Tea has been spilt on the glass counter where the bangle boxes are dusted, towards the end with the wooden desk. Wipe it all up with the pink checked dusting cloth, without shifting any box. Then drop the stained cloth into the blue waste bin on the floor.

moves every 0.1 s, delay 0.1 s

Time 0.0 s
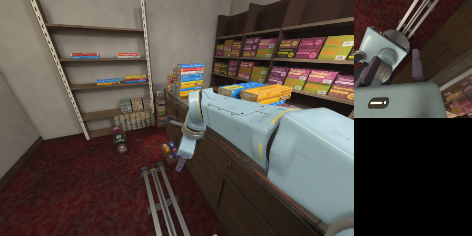C527 R503581337477596517526489596072e536527250

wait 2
R500500501500501500500
R501500503500502500500
R501500506501503500500
R502501508502505500500
R503501510502506499500e492499503
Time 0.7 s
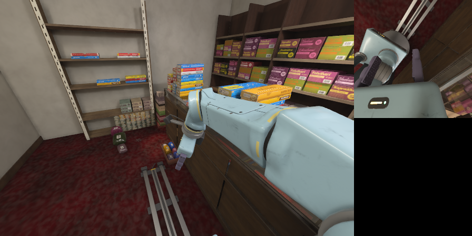C527 R504582339478596519530488595072e535527251

R504500512502508499500e490498504
R504500514502509500500e490498505
R505500516502510501500e490498506
R506501518503511500500e490499508
R508501519503512500500e490499508
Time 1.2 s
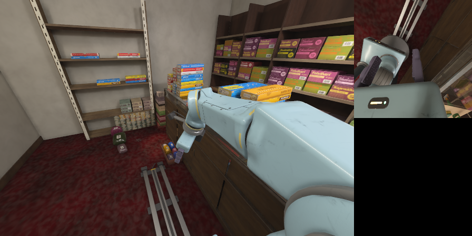C527 R506582347482595526546484587072e530526254

R509501521504512501500e490498510
R510501523504513501500e491498511
R512501523504514501500e491498512
R514501524504514502500e492498513
R515502525504515502500e493499514
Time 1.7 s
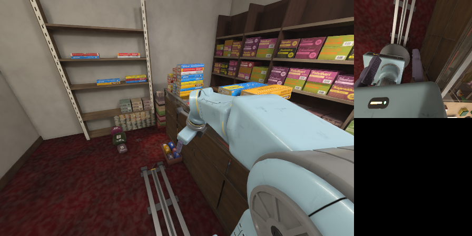C527 R512583360488592537567480571072e525525260

R516502525505515502500e494499514
R518501525505515503500e495499514
R520501525505516504500e497499515
R521501525505516504500e499499515
R522501523506515504500e500499514
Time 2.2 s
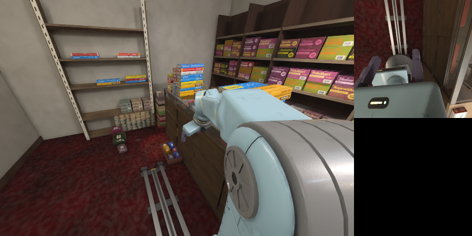C527 R522583373495588547586480547072e523524269

R523501522506514504500e502500514
R524500521506514505500e503500514
R525500520506514505500e504500513
R525500518506514505500e505500512
R524500517505513505500
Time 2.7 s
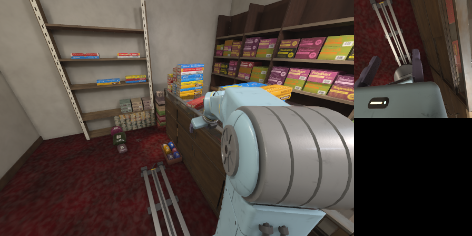C527 R536584385502583556597485520072e525524277

R524499515505512505500
R523499513506511505500
R522499511506510505500
R520499510505509505500
R519499509504509504500
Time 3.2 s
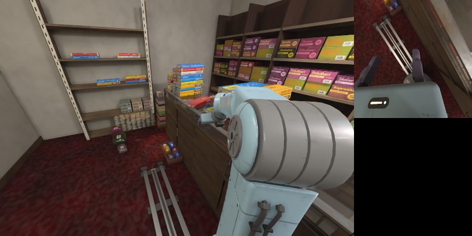C527 R548583392506577563600493498072e529525282

R517498506504508503500
R515498505504506503500
R512499504503505503500
R509499504502504502500
R506499502502503501500
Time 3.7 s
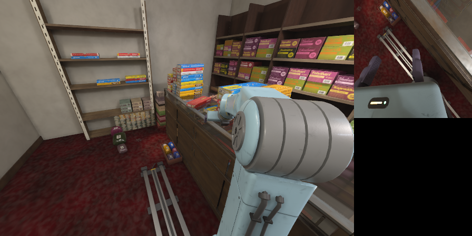C527 R555583395510574567599499486072e531525284

R504499501
hold
hold
hold
B502500500
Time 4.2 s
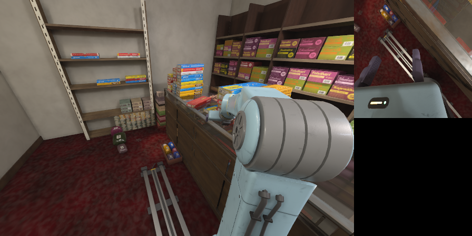C527 R556582395510573568599500485072e531525284

B508500499
B516500498
B525499497
B533499496
B541499495
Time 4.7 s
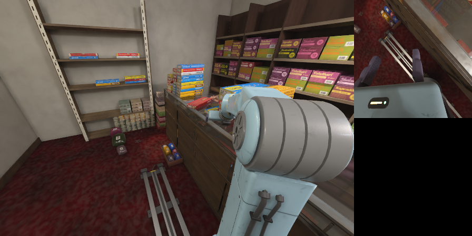C527 R556582395510573568599500485072e531525284

B547499494
B553499493
B559499493
B563500492
B565501492
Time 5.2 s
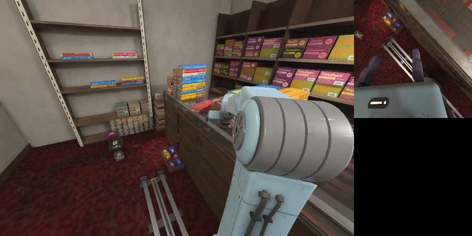C527 R556582395510573567599500485072e531525284

R500500500 B567500492
B567500492
B568502491
B566502492
B565502492
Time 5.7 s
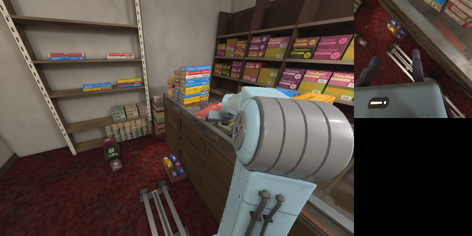C527 R556582395510573568599500485072e531525284

B560502493
B555502493
B550503494
B545503494
B537502495
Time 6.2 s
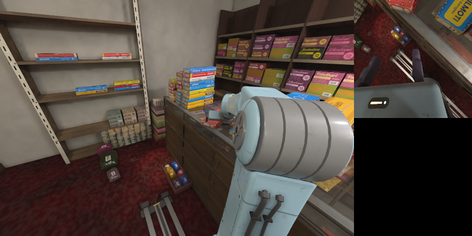C528 R556582395510573567599500485072e531525283

B529502496
B521501498
B512501499
B506501499
B506500495
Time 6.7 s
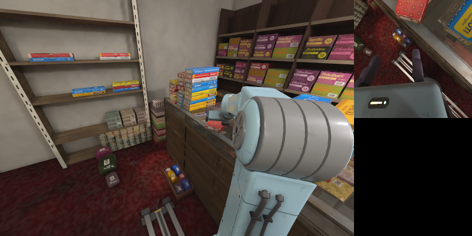C527 R556582395510573568599500485072e531525284

B512501488
B521502479
B530502472
B538504464
B545506458
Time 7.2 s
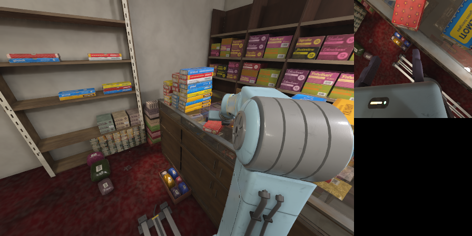C527 R556582395510573568599500485072e531525284

B552508451
B556511447
B561515442
B563518441
B565521438
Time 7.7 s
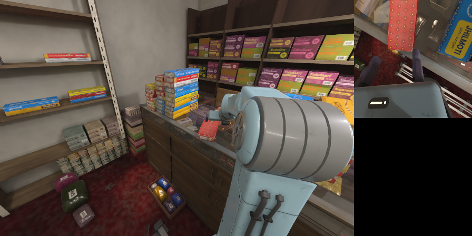C527 R556582395510573568599500485072e531525284

B565525437
B564528437
B561530438
B557532440
B551532445
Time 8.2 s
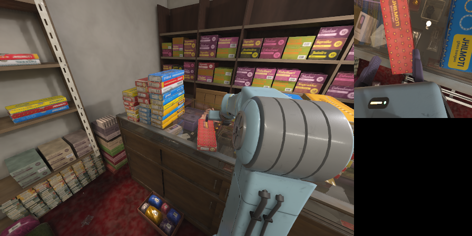C527 R556582395510573567599500485072e531525284

B545530450
B538528455
B532527460
B526523467
B520518475
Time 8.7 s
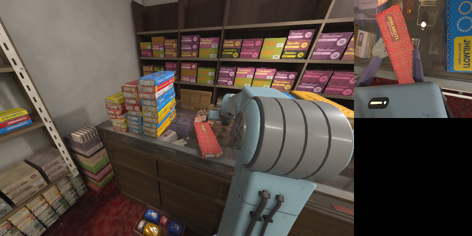C527 R556582395510573567599500485072e531525284

B513512482
B507506491
hold
hold
hold
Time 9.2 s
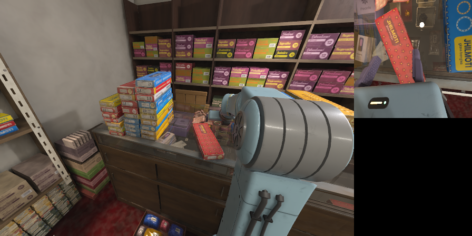C527 R556582395510573568599500485072e531525284

hold
hold
R500499513
R501498527501499500500
R502499541501498500500
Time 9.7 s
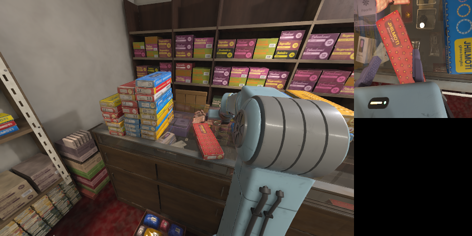C527 R556582401510573568599500486072e534526288

R502496549501497500500
R501497555501497500500
R502497554502498500500e508517549
R502497555502497500500e500520550
R500496556e502524551
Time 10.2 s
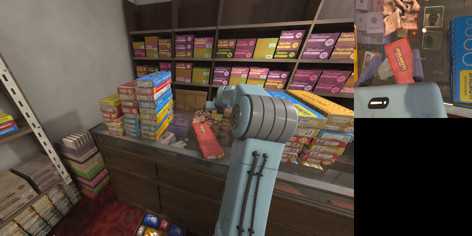C527 R557580429506571570600500491072e541534314

R501496554501497500500e507528550
R502496552502497500500
R503500549502497500500
R502503545502497499500
R503509539
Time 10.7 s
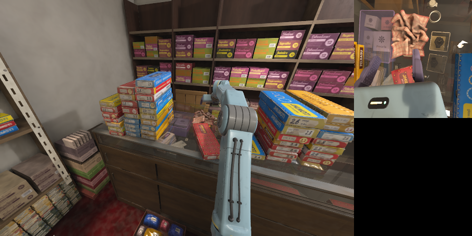C527 R558580457503570571600500496072e544553340

R501518534501499500500
R502527528
R502534522
R502536516
R502538514
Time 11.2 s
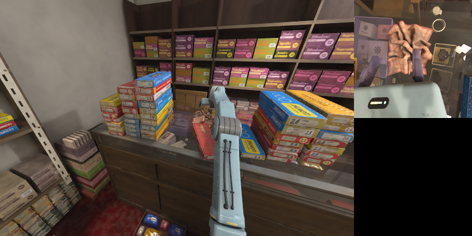C527 R559595471502570572600500497072e545569354

R501533511
R501526507
R501515504
R501506502
hold
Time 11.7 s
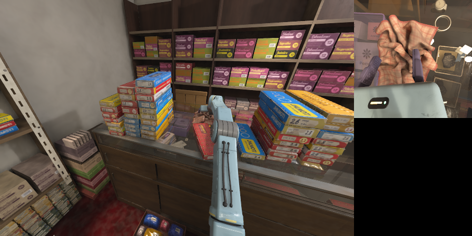C527 R559607475502570572600500497072e545574357

hold
R500501500
R500508500
R500515501
R500518501
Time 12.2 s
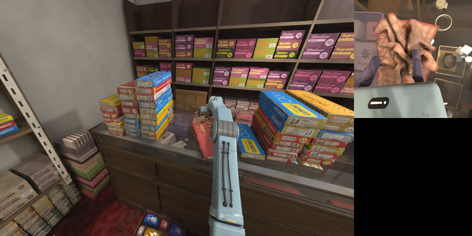C527 R559610475502570572600500497072e546574358

R500517501
R501511501
R500505501
R500503500
R500504500
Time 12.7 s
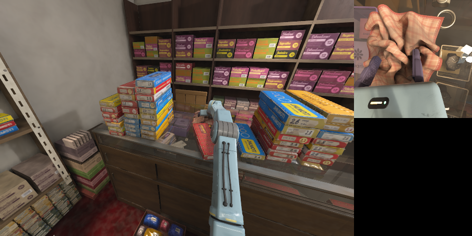C527 R559615475502570572600500497072e546575358

R500503500
R499503500
R500503500
R500503500
R500503500
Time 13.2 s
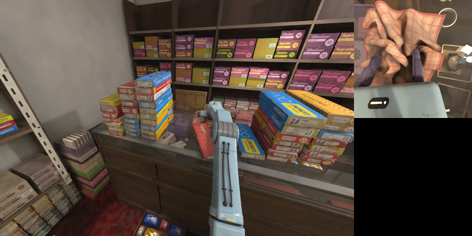C527 R559617475502570572600500497072e546575358

R500503500500500500460
R500502500500500500460
R500501500500500500460
R500501500500500500460
R500501500500500500460
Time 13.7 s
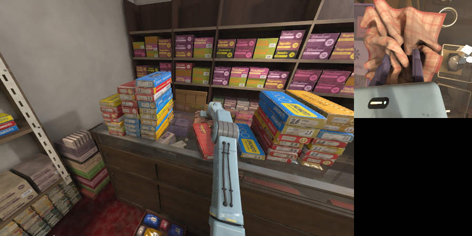C527 R559617475502569572600500497031e546575358

R500501500500500500469
hold
hold
R500498499
R500489496
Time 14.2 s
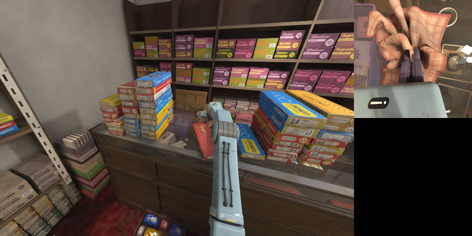C527 R559617475502569572600500497003e546575358

R500477492
R500463488
R500454485
R499449483
R497449482
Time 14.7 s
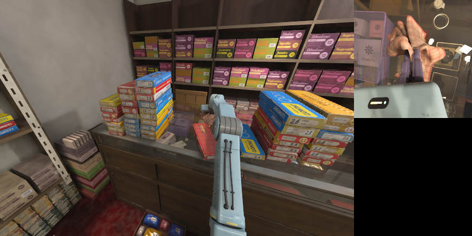C527 R559597468502569572600500497003e545564351

R494452479
R491456475
R486461469
R481468465499499500500
R475477461498495500500
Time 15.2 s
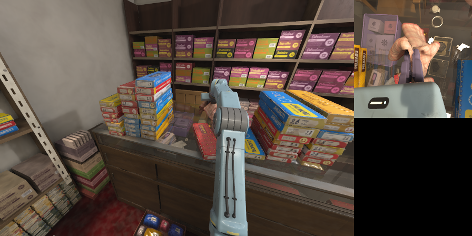C527 R553574453502569572600500497003e540548336

R471487459498491500500
R469494458498491500500
R467498457498492500500
R467500458498492500500
R467499457498493499500
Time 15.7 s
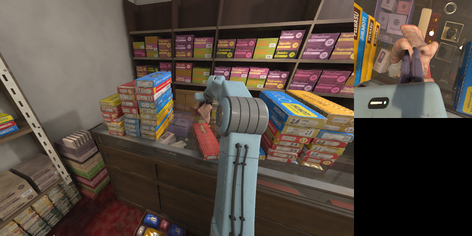C527 R536571430491571569599500513003e534533313

R468498458498493499500
R468498458498493500500
R469498458498494500500
R468498458498494500500
R469498459498493500500
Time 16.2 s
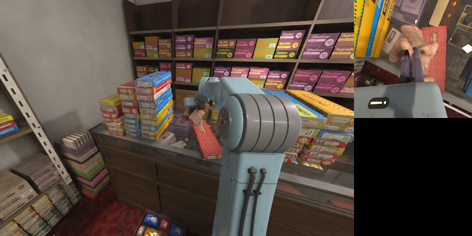C527 R519570407484573566597499525003e528526292

R468498458498493500500
R468498458498493500500
R469498458498493500500
R468498457498493500500
R470498460498494500500
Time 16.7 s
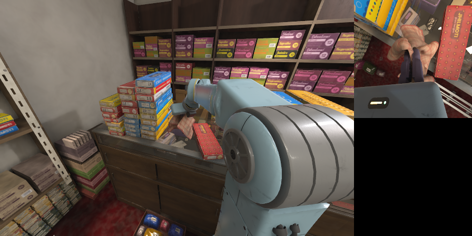C527 R502569384476575561593500537003e525524272

R475499468498495500500
R483499478499497500500
R491500489499498500500
hold
hold
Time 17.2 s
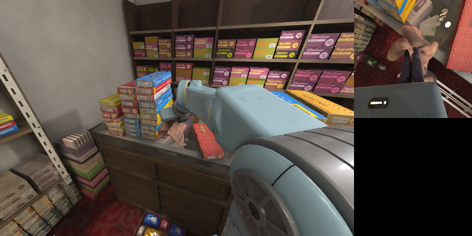C527 R494568373473577558591500542003e524525263

hold
hold
hold
hold
B499499500
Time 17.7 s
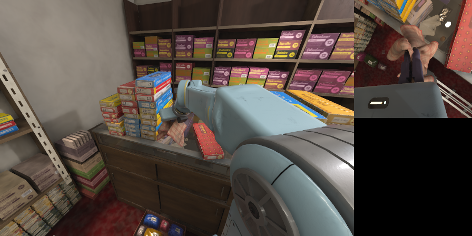C527 R494568373473577558591500542003e524525264

B497497500
B494494500
B491491499
B488488499
B484484499
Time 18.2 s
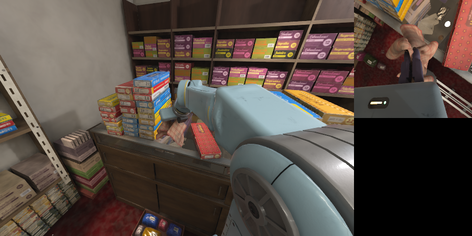C527 R494568373473577558591500542003e524525264

B481481499
B478477498
B476475498
B473472498
B471469497
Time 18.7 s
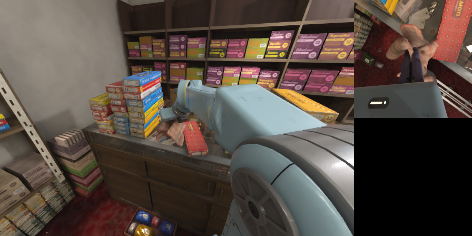C527 R494568373473577558591500542003e524525264

B468466497
B465464497
B463462497
B461458497
B459456497
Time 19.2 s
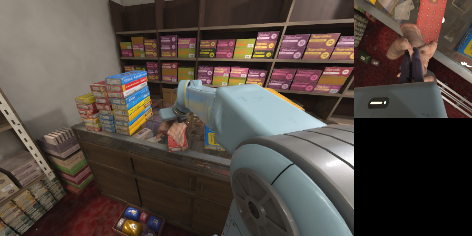C527 R494568373473577558591500542003e524525264

B458455497
B456452496
B454451496
B453450496
B453449496
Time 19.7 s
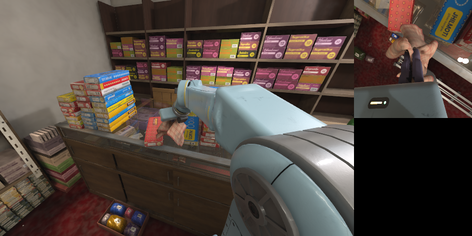C527 R494568373473576558591500542003e524525264

B452447496
B451445496
B450445496
B450445496
B451444496
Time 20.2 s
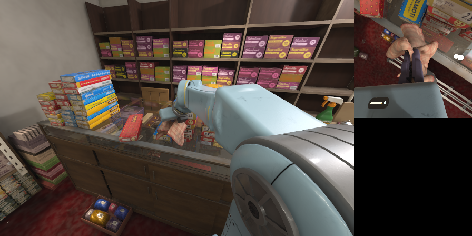C527 R494568373473576558591500542003e524525264

B451444496
B451444495
B452444495
B453445496
B453446496
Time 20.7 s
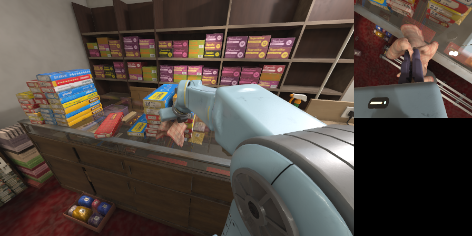C527 R494568373473577558591500542003e524525264

B454447496
B456447496
B457449497
B457450497
B461452496
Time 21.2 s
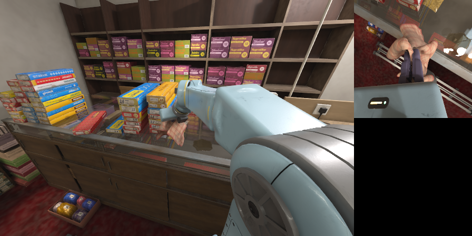C527 R494568373473576558591500542003e524525264

B463454496
B464456497
B465458497
B467461497
B471464497
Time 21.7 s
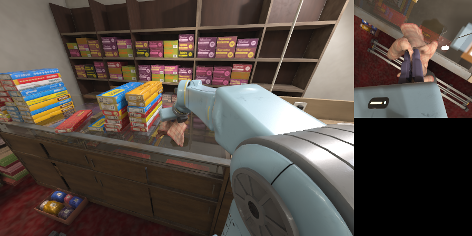C527 R494568373473576558591500542003e524525264

B474467498
B475469498
B478472498
B481476498
B483479499
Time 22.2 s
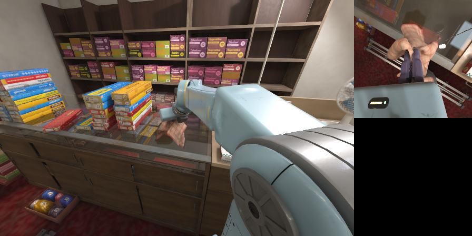C527 R494568373473577558591500542003e524525264

B486482499
B489486499
B492490499
B495493499
hold
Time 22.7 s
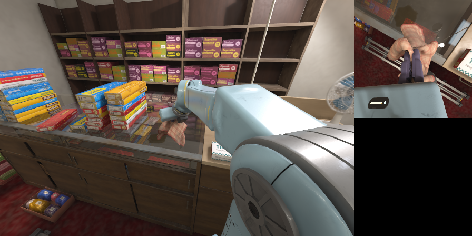C527 R494568373473577558591500542003e524525264

hold
hold
hold
hold
hold
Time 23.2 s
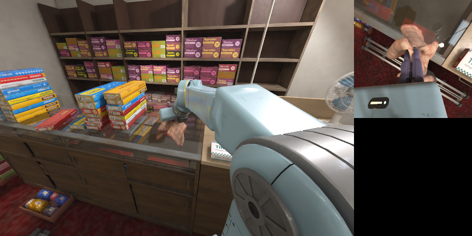C527 R494568373473577558591500542003e524525264

hold
hold
hold
hold
hold
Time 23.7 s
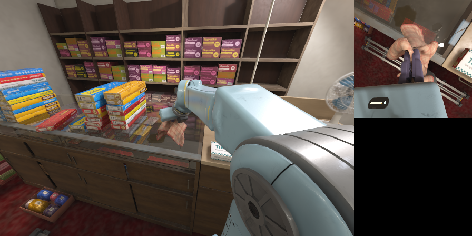C527 R494568373473577558591500542003e524525264

hold
hold
hold
R498501503
R491504511500499500500
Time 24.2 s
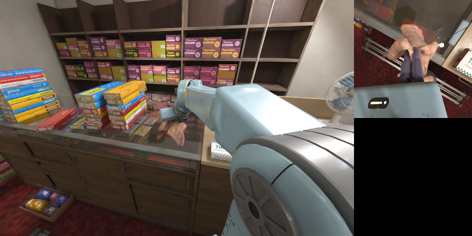C527 R493568374473577558591500542003e524525264

R483508521500498500500
R475512530500497500500
R471514536500497500500
R469515539500496500500
R468516539501496500500
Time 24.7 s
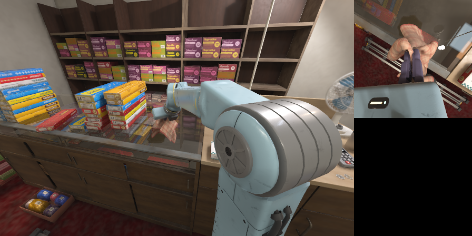C527 R480575390470577556589500547003e524525285

R469517538501496500500
R470520536501496500500
R475527531500497500500
R480534525500498500500
R487540517
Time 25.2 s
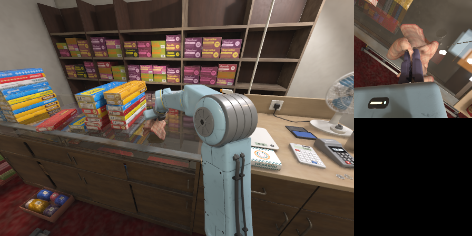C527 R466588408467577555586500551003e519532309

R493543509501499501500
R497546503
R500544500500500500500
R500535499
R499523501
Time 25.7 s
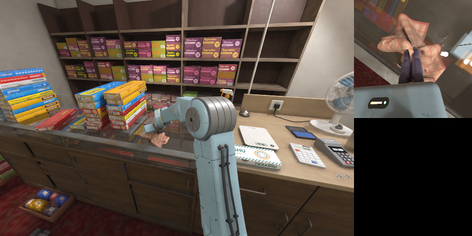C527 R464611410467577555586500552003e516536318

R496512503
R492506504
R489503502
R488503497
R488503491
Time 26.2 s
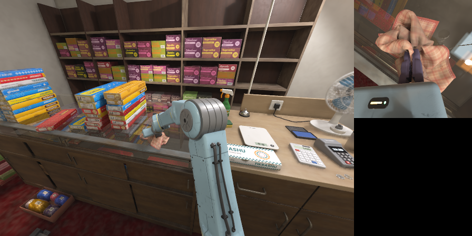C527 R459615411467577555586500552003e512538320

R492503486
R496503482
R501503481
R509503484
R516503489
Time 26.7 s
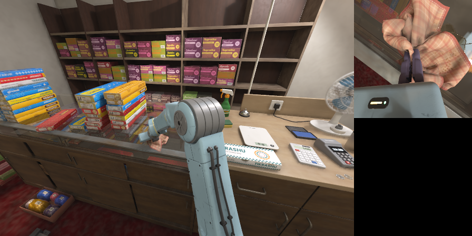C527 R459617402467576555586500552003e510535314

R521502494
R521502499
R521502504
R519502509
R517502514
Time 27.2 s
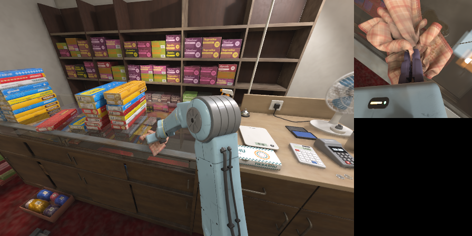C527 R470617403466576555586500552003e518534314

R514502518
R509503521
R504503523
R498503523
R493503522
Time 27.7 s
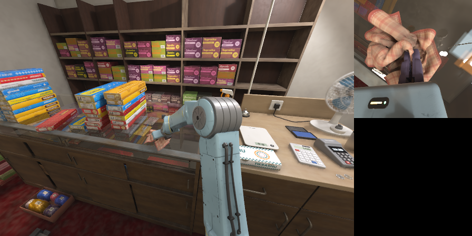C527 R473618413466576555586500552003e521537322

R487503520
R483503517
R479503513
R476503507
R474503501
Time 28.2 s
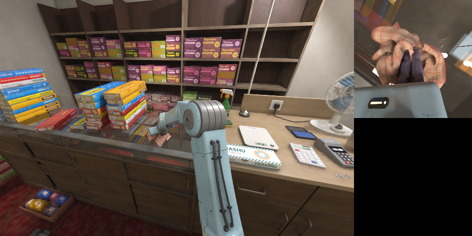C527 R465618421467576555586500552003e514541327

R474503495
R476503489
R480503485
R483503480
R488504477
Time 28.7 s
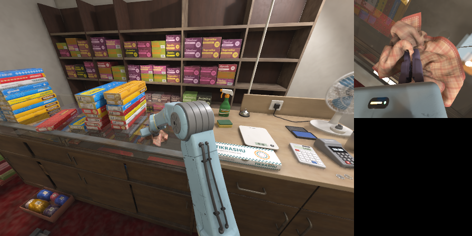C527 R454618415467576556586500552003e506540323

R495504475
R501503475
R507503476
R512503479
R518503483
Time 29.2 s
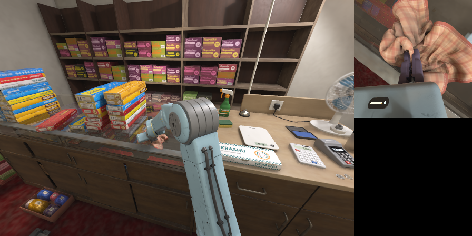C527 R456617402466576556586500552003e508535314

R522503488
R524503494
R525503500
R525503506
R523503512
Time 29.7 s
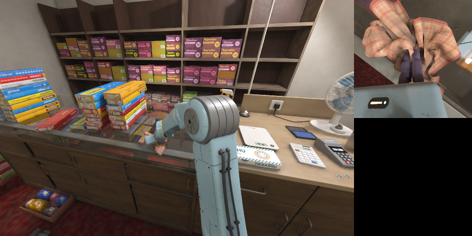C527 R469618400466576555585500552003e517533312

R519503518
R515503522
R510503526
R504503524
R501503515
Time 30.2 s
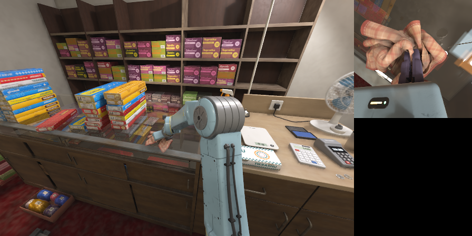C527 R476618411466576555586500552003e522536320

R500503505
hold
hold
hold
hold
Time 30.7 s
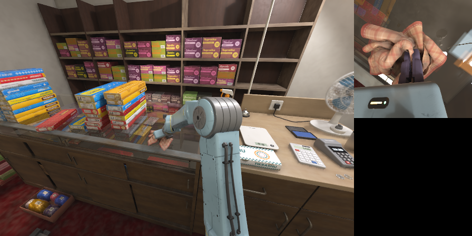C527 R476618412466576555586500552003e522537320

R499503506
R499503516
R496503523
R491503525
R485503525
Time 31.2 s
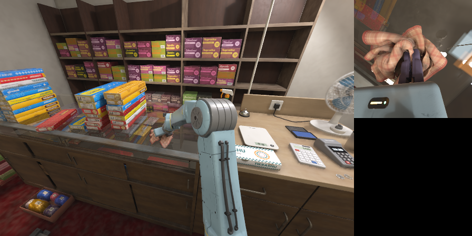C527 R474618420467576555586500552003e520540326

R479503522
R474503517
R470504509
R469504500
R468504494
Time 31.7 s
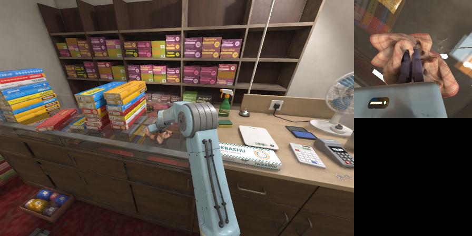C527 R461618427467576555586500552003e509545331

R469504488
R472504482
R476504477
R481504474
R487504471
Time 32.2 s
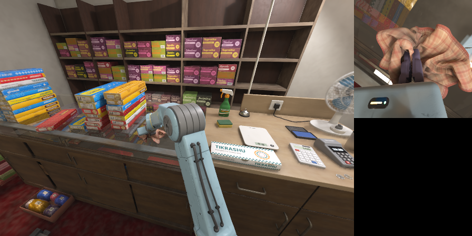C527 R449618417467576556586500552003e501543324

R493504469
R499504469
R506504470
R512504472
R517504475
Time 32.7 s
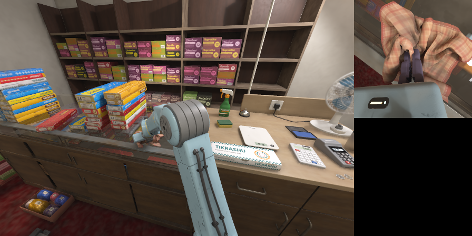C527 R451618402466576556586500552003e502536313

R521503478
R526503484
R529503490
R530503496
R531503502
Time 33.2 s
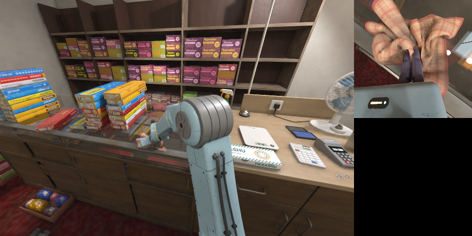C527 R464617395466576556585500552003e513532308

R530503509
R527503515
R524503520
R520503524
R515503527
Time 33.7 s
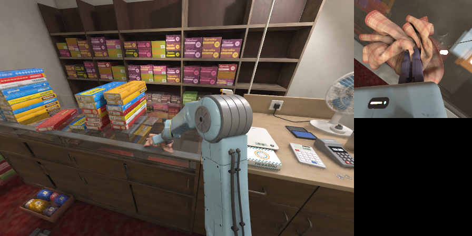C527 R478618403466576555585500552003e523533313

R509503529
R503503532
R496503532
R490503530
R484503526
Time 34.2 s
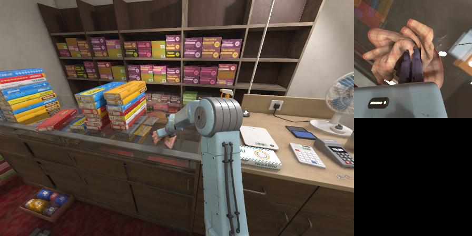C527 R478618418467577555586500552003e521539324

R477503520
R472503512
R470503506
R471503500
R473503495
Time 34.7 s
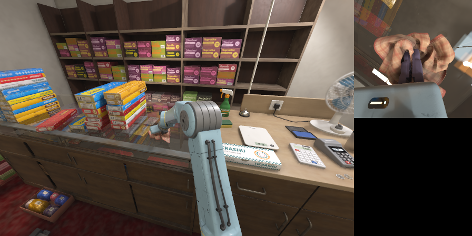C527 R465618424467576555586500552003e511543328

R477503490
R481504486
R486498486
R492486492
R496472498
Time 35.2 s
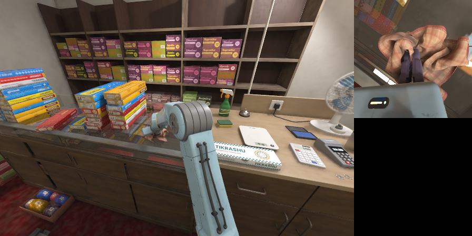C527 R457615418467577555586500552003e506541323

R499460500
R500452499
R503447499
R508449497
R516453494
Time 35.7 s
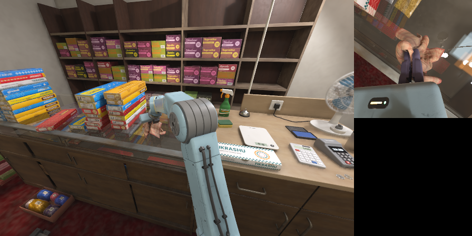C527 R459590418467577555586500552003e507536316

R525457491500502500500
R534466488500505500500
R542473485500508500500
R546480484500509500500
R546485484500508499500
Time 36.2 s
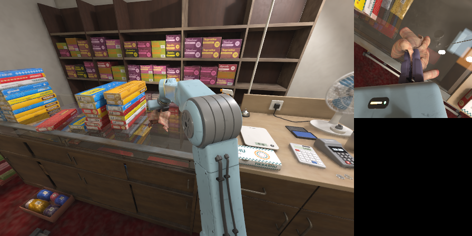C527 R478572411472576558590500543003e515530303

R548486483499507499500
R548486483499507500500
R548486483500507500500
R543487484500507500500
R533490488500505500500
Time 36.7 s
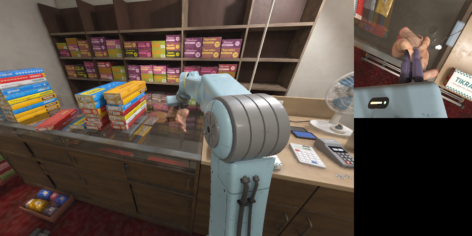C527 R503565402480577561595500531003e523526289

R521494493500504500500
R510497497
hold
hold
hold
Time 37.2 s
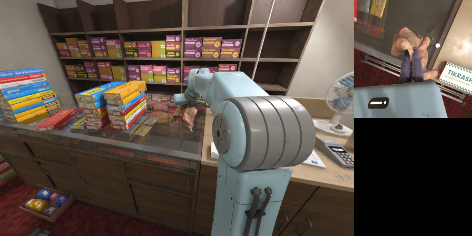C527 R509563400482577562596500527003e525525287

hold
hold
hold
hold
hold
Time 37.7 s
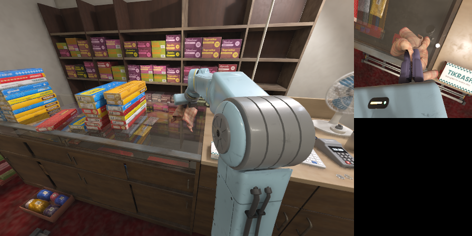C527 R509563400482577562596500527003e525525287

hold
B499500499
B499499495
B498497490
B496495484
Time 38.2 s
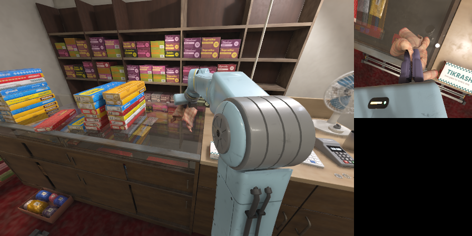C528 R509563400482577562596500527003e525525287

B494493478
B493491472
B492488467
B491486463
B489484458
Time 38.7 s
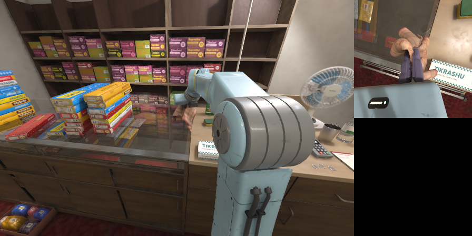C527 R509563400482577562596500527003e525525287

B488481453
B488477448
B487474444
B486472440
B487468436
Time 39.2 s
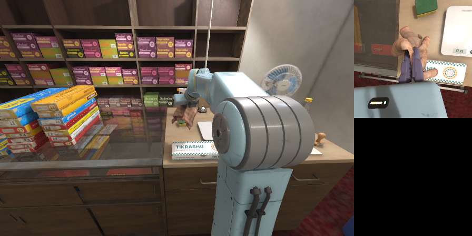C527 R509563400482577562596500527003e525525287

B488463431
B488460430
B489456426
B491454424
B494450421
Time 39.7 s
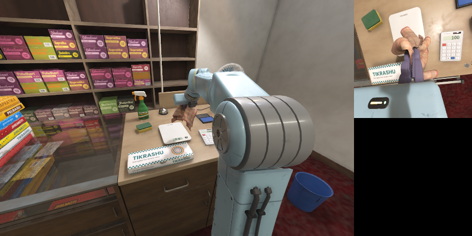C527 R509563400482577562596500527003e525525287

B497447418
B499446418
R500499499500500499500 B503445417
B508443415
B511443416
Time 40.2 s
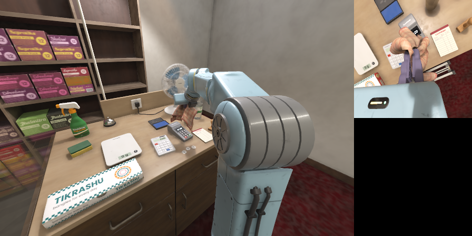C527 R509563400483577562596500528003e524525287

B514444415
B518445414
B521447414
B524449414
B527453417
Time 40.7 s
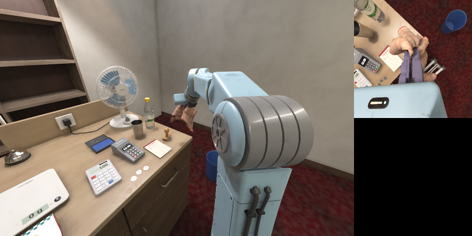C527 R509563400483577562596500528002e524525287

B528457420
B529460420
B530465422
B531469425
B530472428
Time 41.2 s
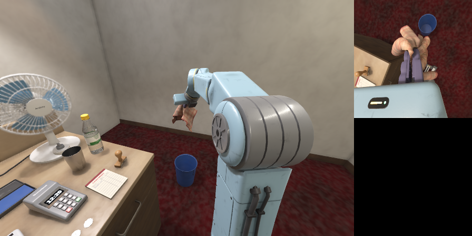C527 R509563400483577562596500528002e524525287

B528475431
B527480435
B526484439
B523486443
B521488446
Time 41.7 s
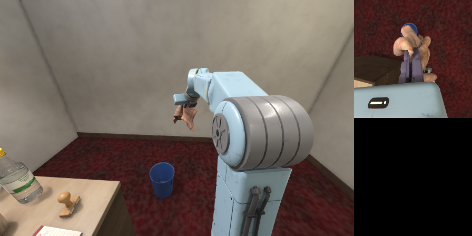C527 R509563400483577562596500528002e524525287

B519491452
B517493456
B515495460
B512496466
B510496472
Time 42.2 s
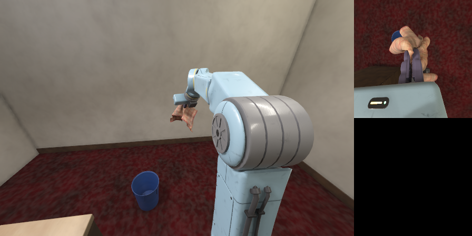C527 R509563400483577562596500528002e525525287

B508498477
B506499482
B504499487
B503499492
hold
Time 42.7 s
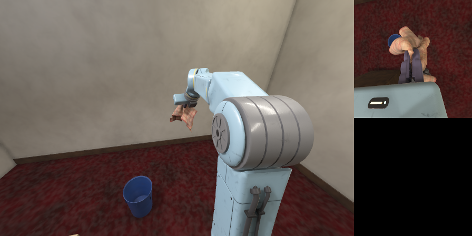C527 R509563400483577562596499528002e525525287

hold
hold
hold
hold
hold
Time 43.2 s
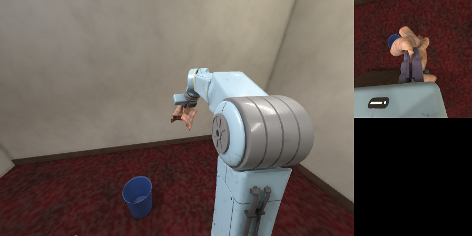C527 R509563400483577562596499528002e524525287

hold
hold
hold
hold
hold
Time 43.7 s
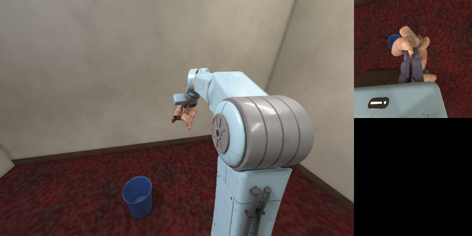C527 R509563400483577562596499528002e524525287

hold
hold
hold
hold
hold
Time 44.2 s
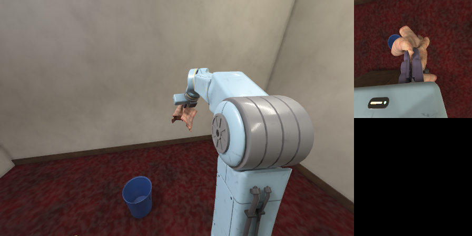C527 R509563400483577562596499528002e524525287

hold
hold
hold
hold
hold
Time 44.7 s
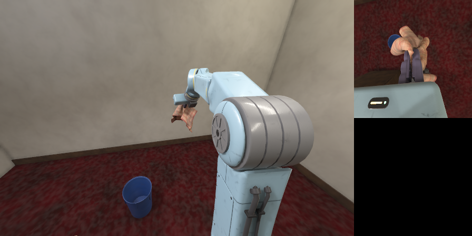C527 R509563400483577562596499528002e524525287

hold
hold
hold
hold
hold
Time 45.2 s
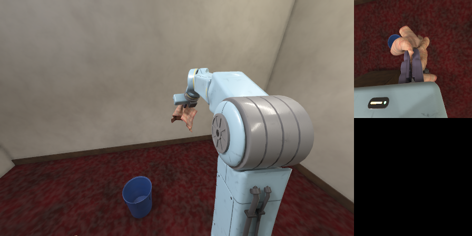C527 R509563400483577562596499528002e524525287

hold
hold
hold
hold
hold
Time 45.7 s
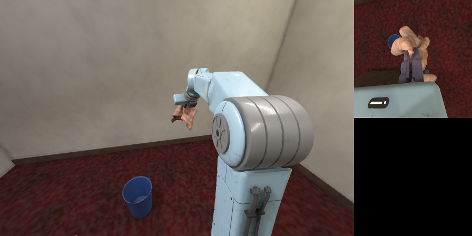C527 R509563400483577562596499528002e524525287

hold
hold
hold
hold
hold
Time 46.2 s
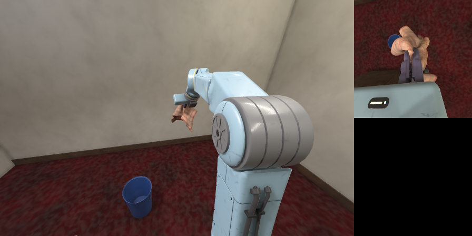C527 R509563400483577562596499528002e524525287

hold
hold
hold
hold
hold
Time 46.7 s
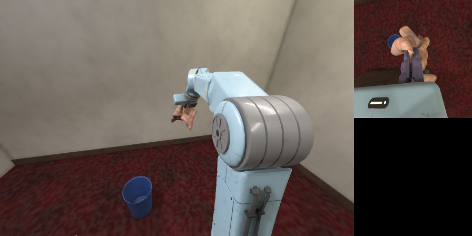C527 R509563400483577562596499528002e524525287

hold
R489506501500498500500
R476514503500495500500
R463521506500493500500
R455524506500491500500
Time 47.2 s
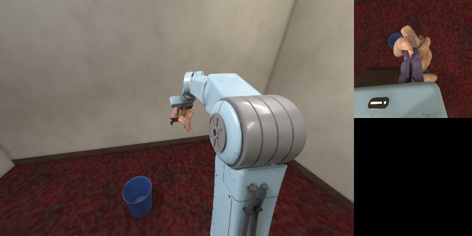C527 R500568401479577560594499534002e523526290

R451527506500490500500
R451527506501490501500
R452527507501490501500
R451527506500489501500
R453527506500490500500
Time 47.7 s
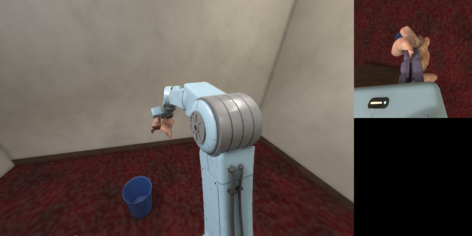C527 R473583405467577555586500551002e516529300

R453527506501490500500
R451528506501490501500
R454529506500490501500
R456532506500490500500
R457535506500489500500
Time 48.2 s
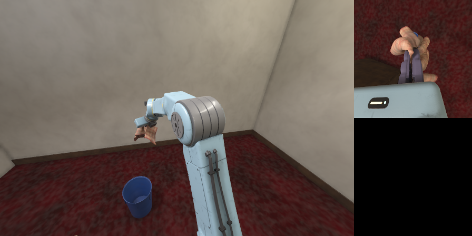C527 R447599408457576549575500566002e506536314

R460537505500489501500
R463538506501489501500
R465542506501489500500
R468544506500490500500e491527534
R472547505499494500500
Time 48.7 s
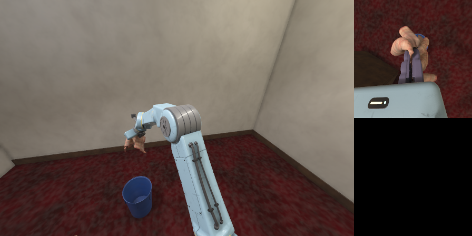C527 R427621411448576539560500580002e498549331

R476548506499498499500
R478550505499500498500
R483551505499500498500
R486553504499500498500
R489553504498500498500
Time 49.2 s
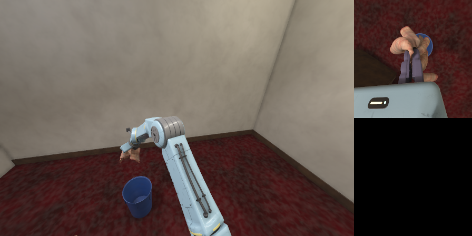C527 R416649414450579537559500581002e487565343

R491554504498500498500
R495554505499500498500
R496554504499500499500
R497554503499500499500
R498553504499500498500
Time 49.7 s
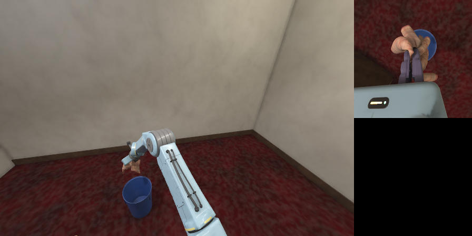C527 R413679416453581534559500581002e480585352

R497554504499500498500
R497555504499500498500
R498554504499500498500
R498555503498500498500
R498553503e496550507
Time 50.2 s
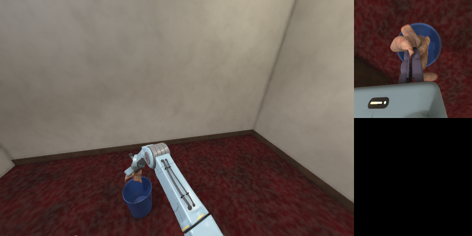C527 R412709418456584532559500581002e474610357

R498542503499500499500e498543505
R499530502e499531502
R499515501e499516500
R500505500e499505500
hold
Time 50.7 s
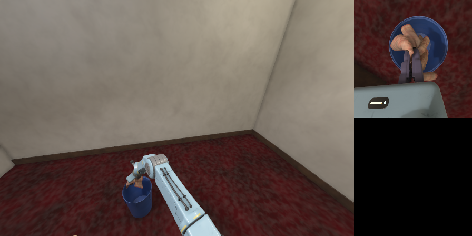C527 R411722419457585531559500581002e473623358

hold
hold
hold
hold
R499519500
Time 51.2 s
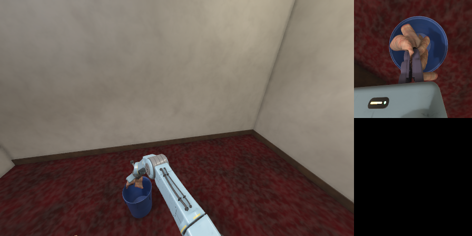C527 R411723419457585531559500581002e473624358

R499538500
R499548499
R499542500500500500540
R500527499500500500540
R500508500500500500540
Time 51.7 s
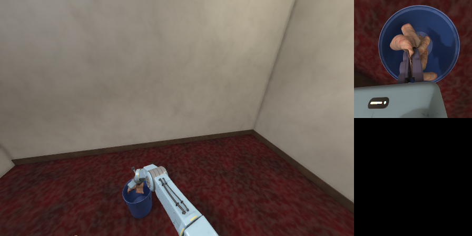C527 R411743418457585531559500581012e472645355

R500499501501500500540
R500500500500500500540
R500500500500500500534
R500500500
hold
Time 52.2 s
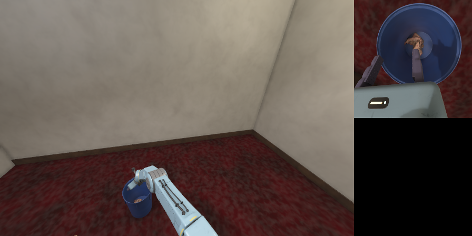C527 R410743419457585531559500581072e472645355

R500498500
R500489500
R500476500
R500463500
R500456500
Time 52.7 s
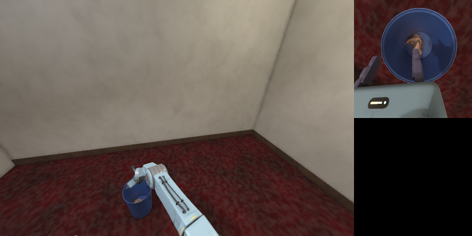C527 R411733418457585532559500581072e472634357

R500452500
R500453500
R500462500
R500473500
R500487500
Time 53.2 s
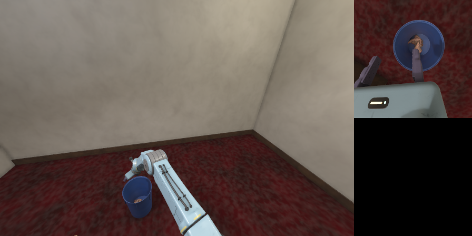C527 R411711419457585531559500581072e472613357

hold
hold
R500500500
hold
hold
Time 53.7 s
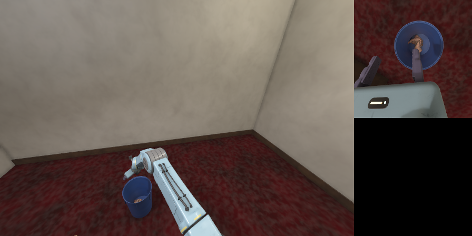C527 R411710419457585531559500581072e472612357

hold
hold
hold
hold
hold
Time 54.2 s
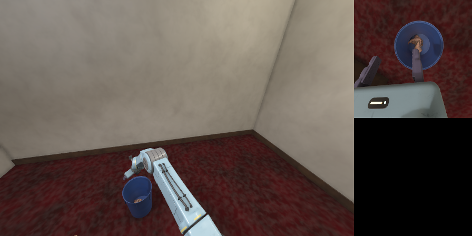C527 R411710419457585531559500581072e472612357

hold
hold
hold
hold
hold
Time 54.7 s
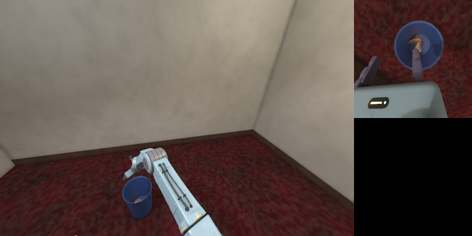C527 R411710419457585531559500581072e472612357

done
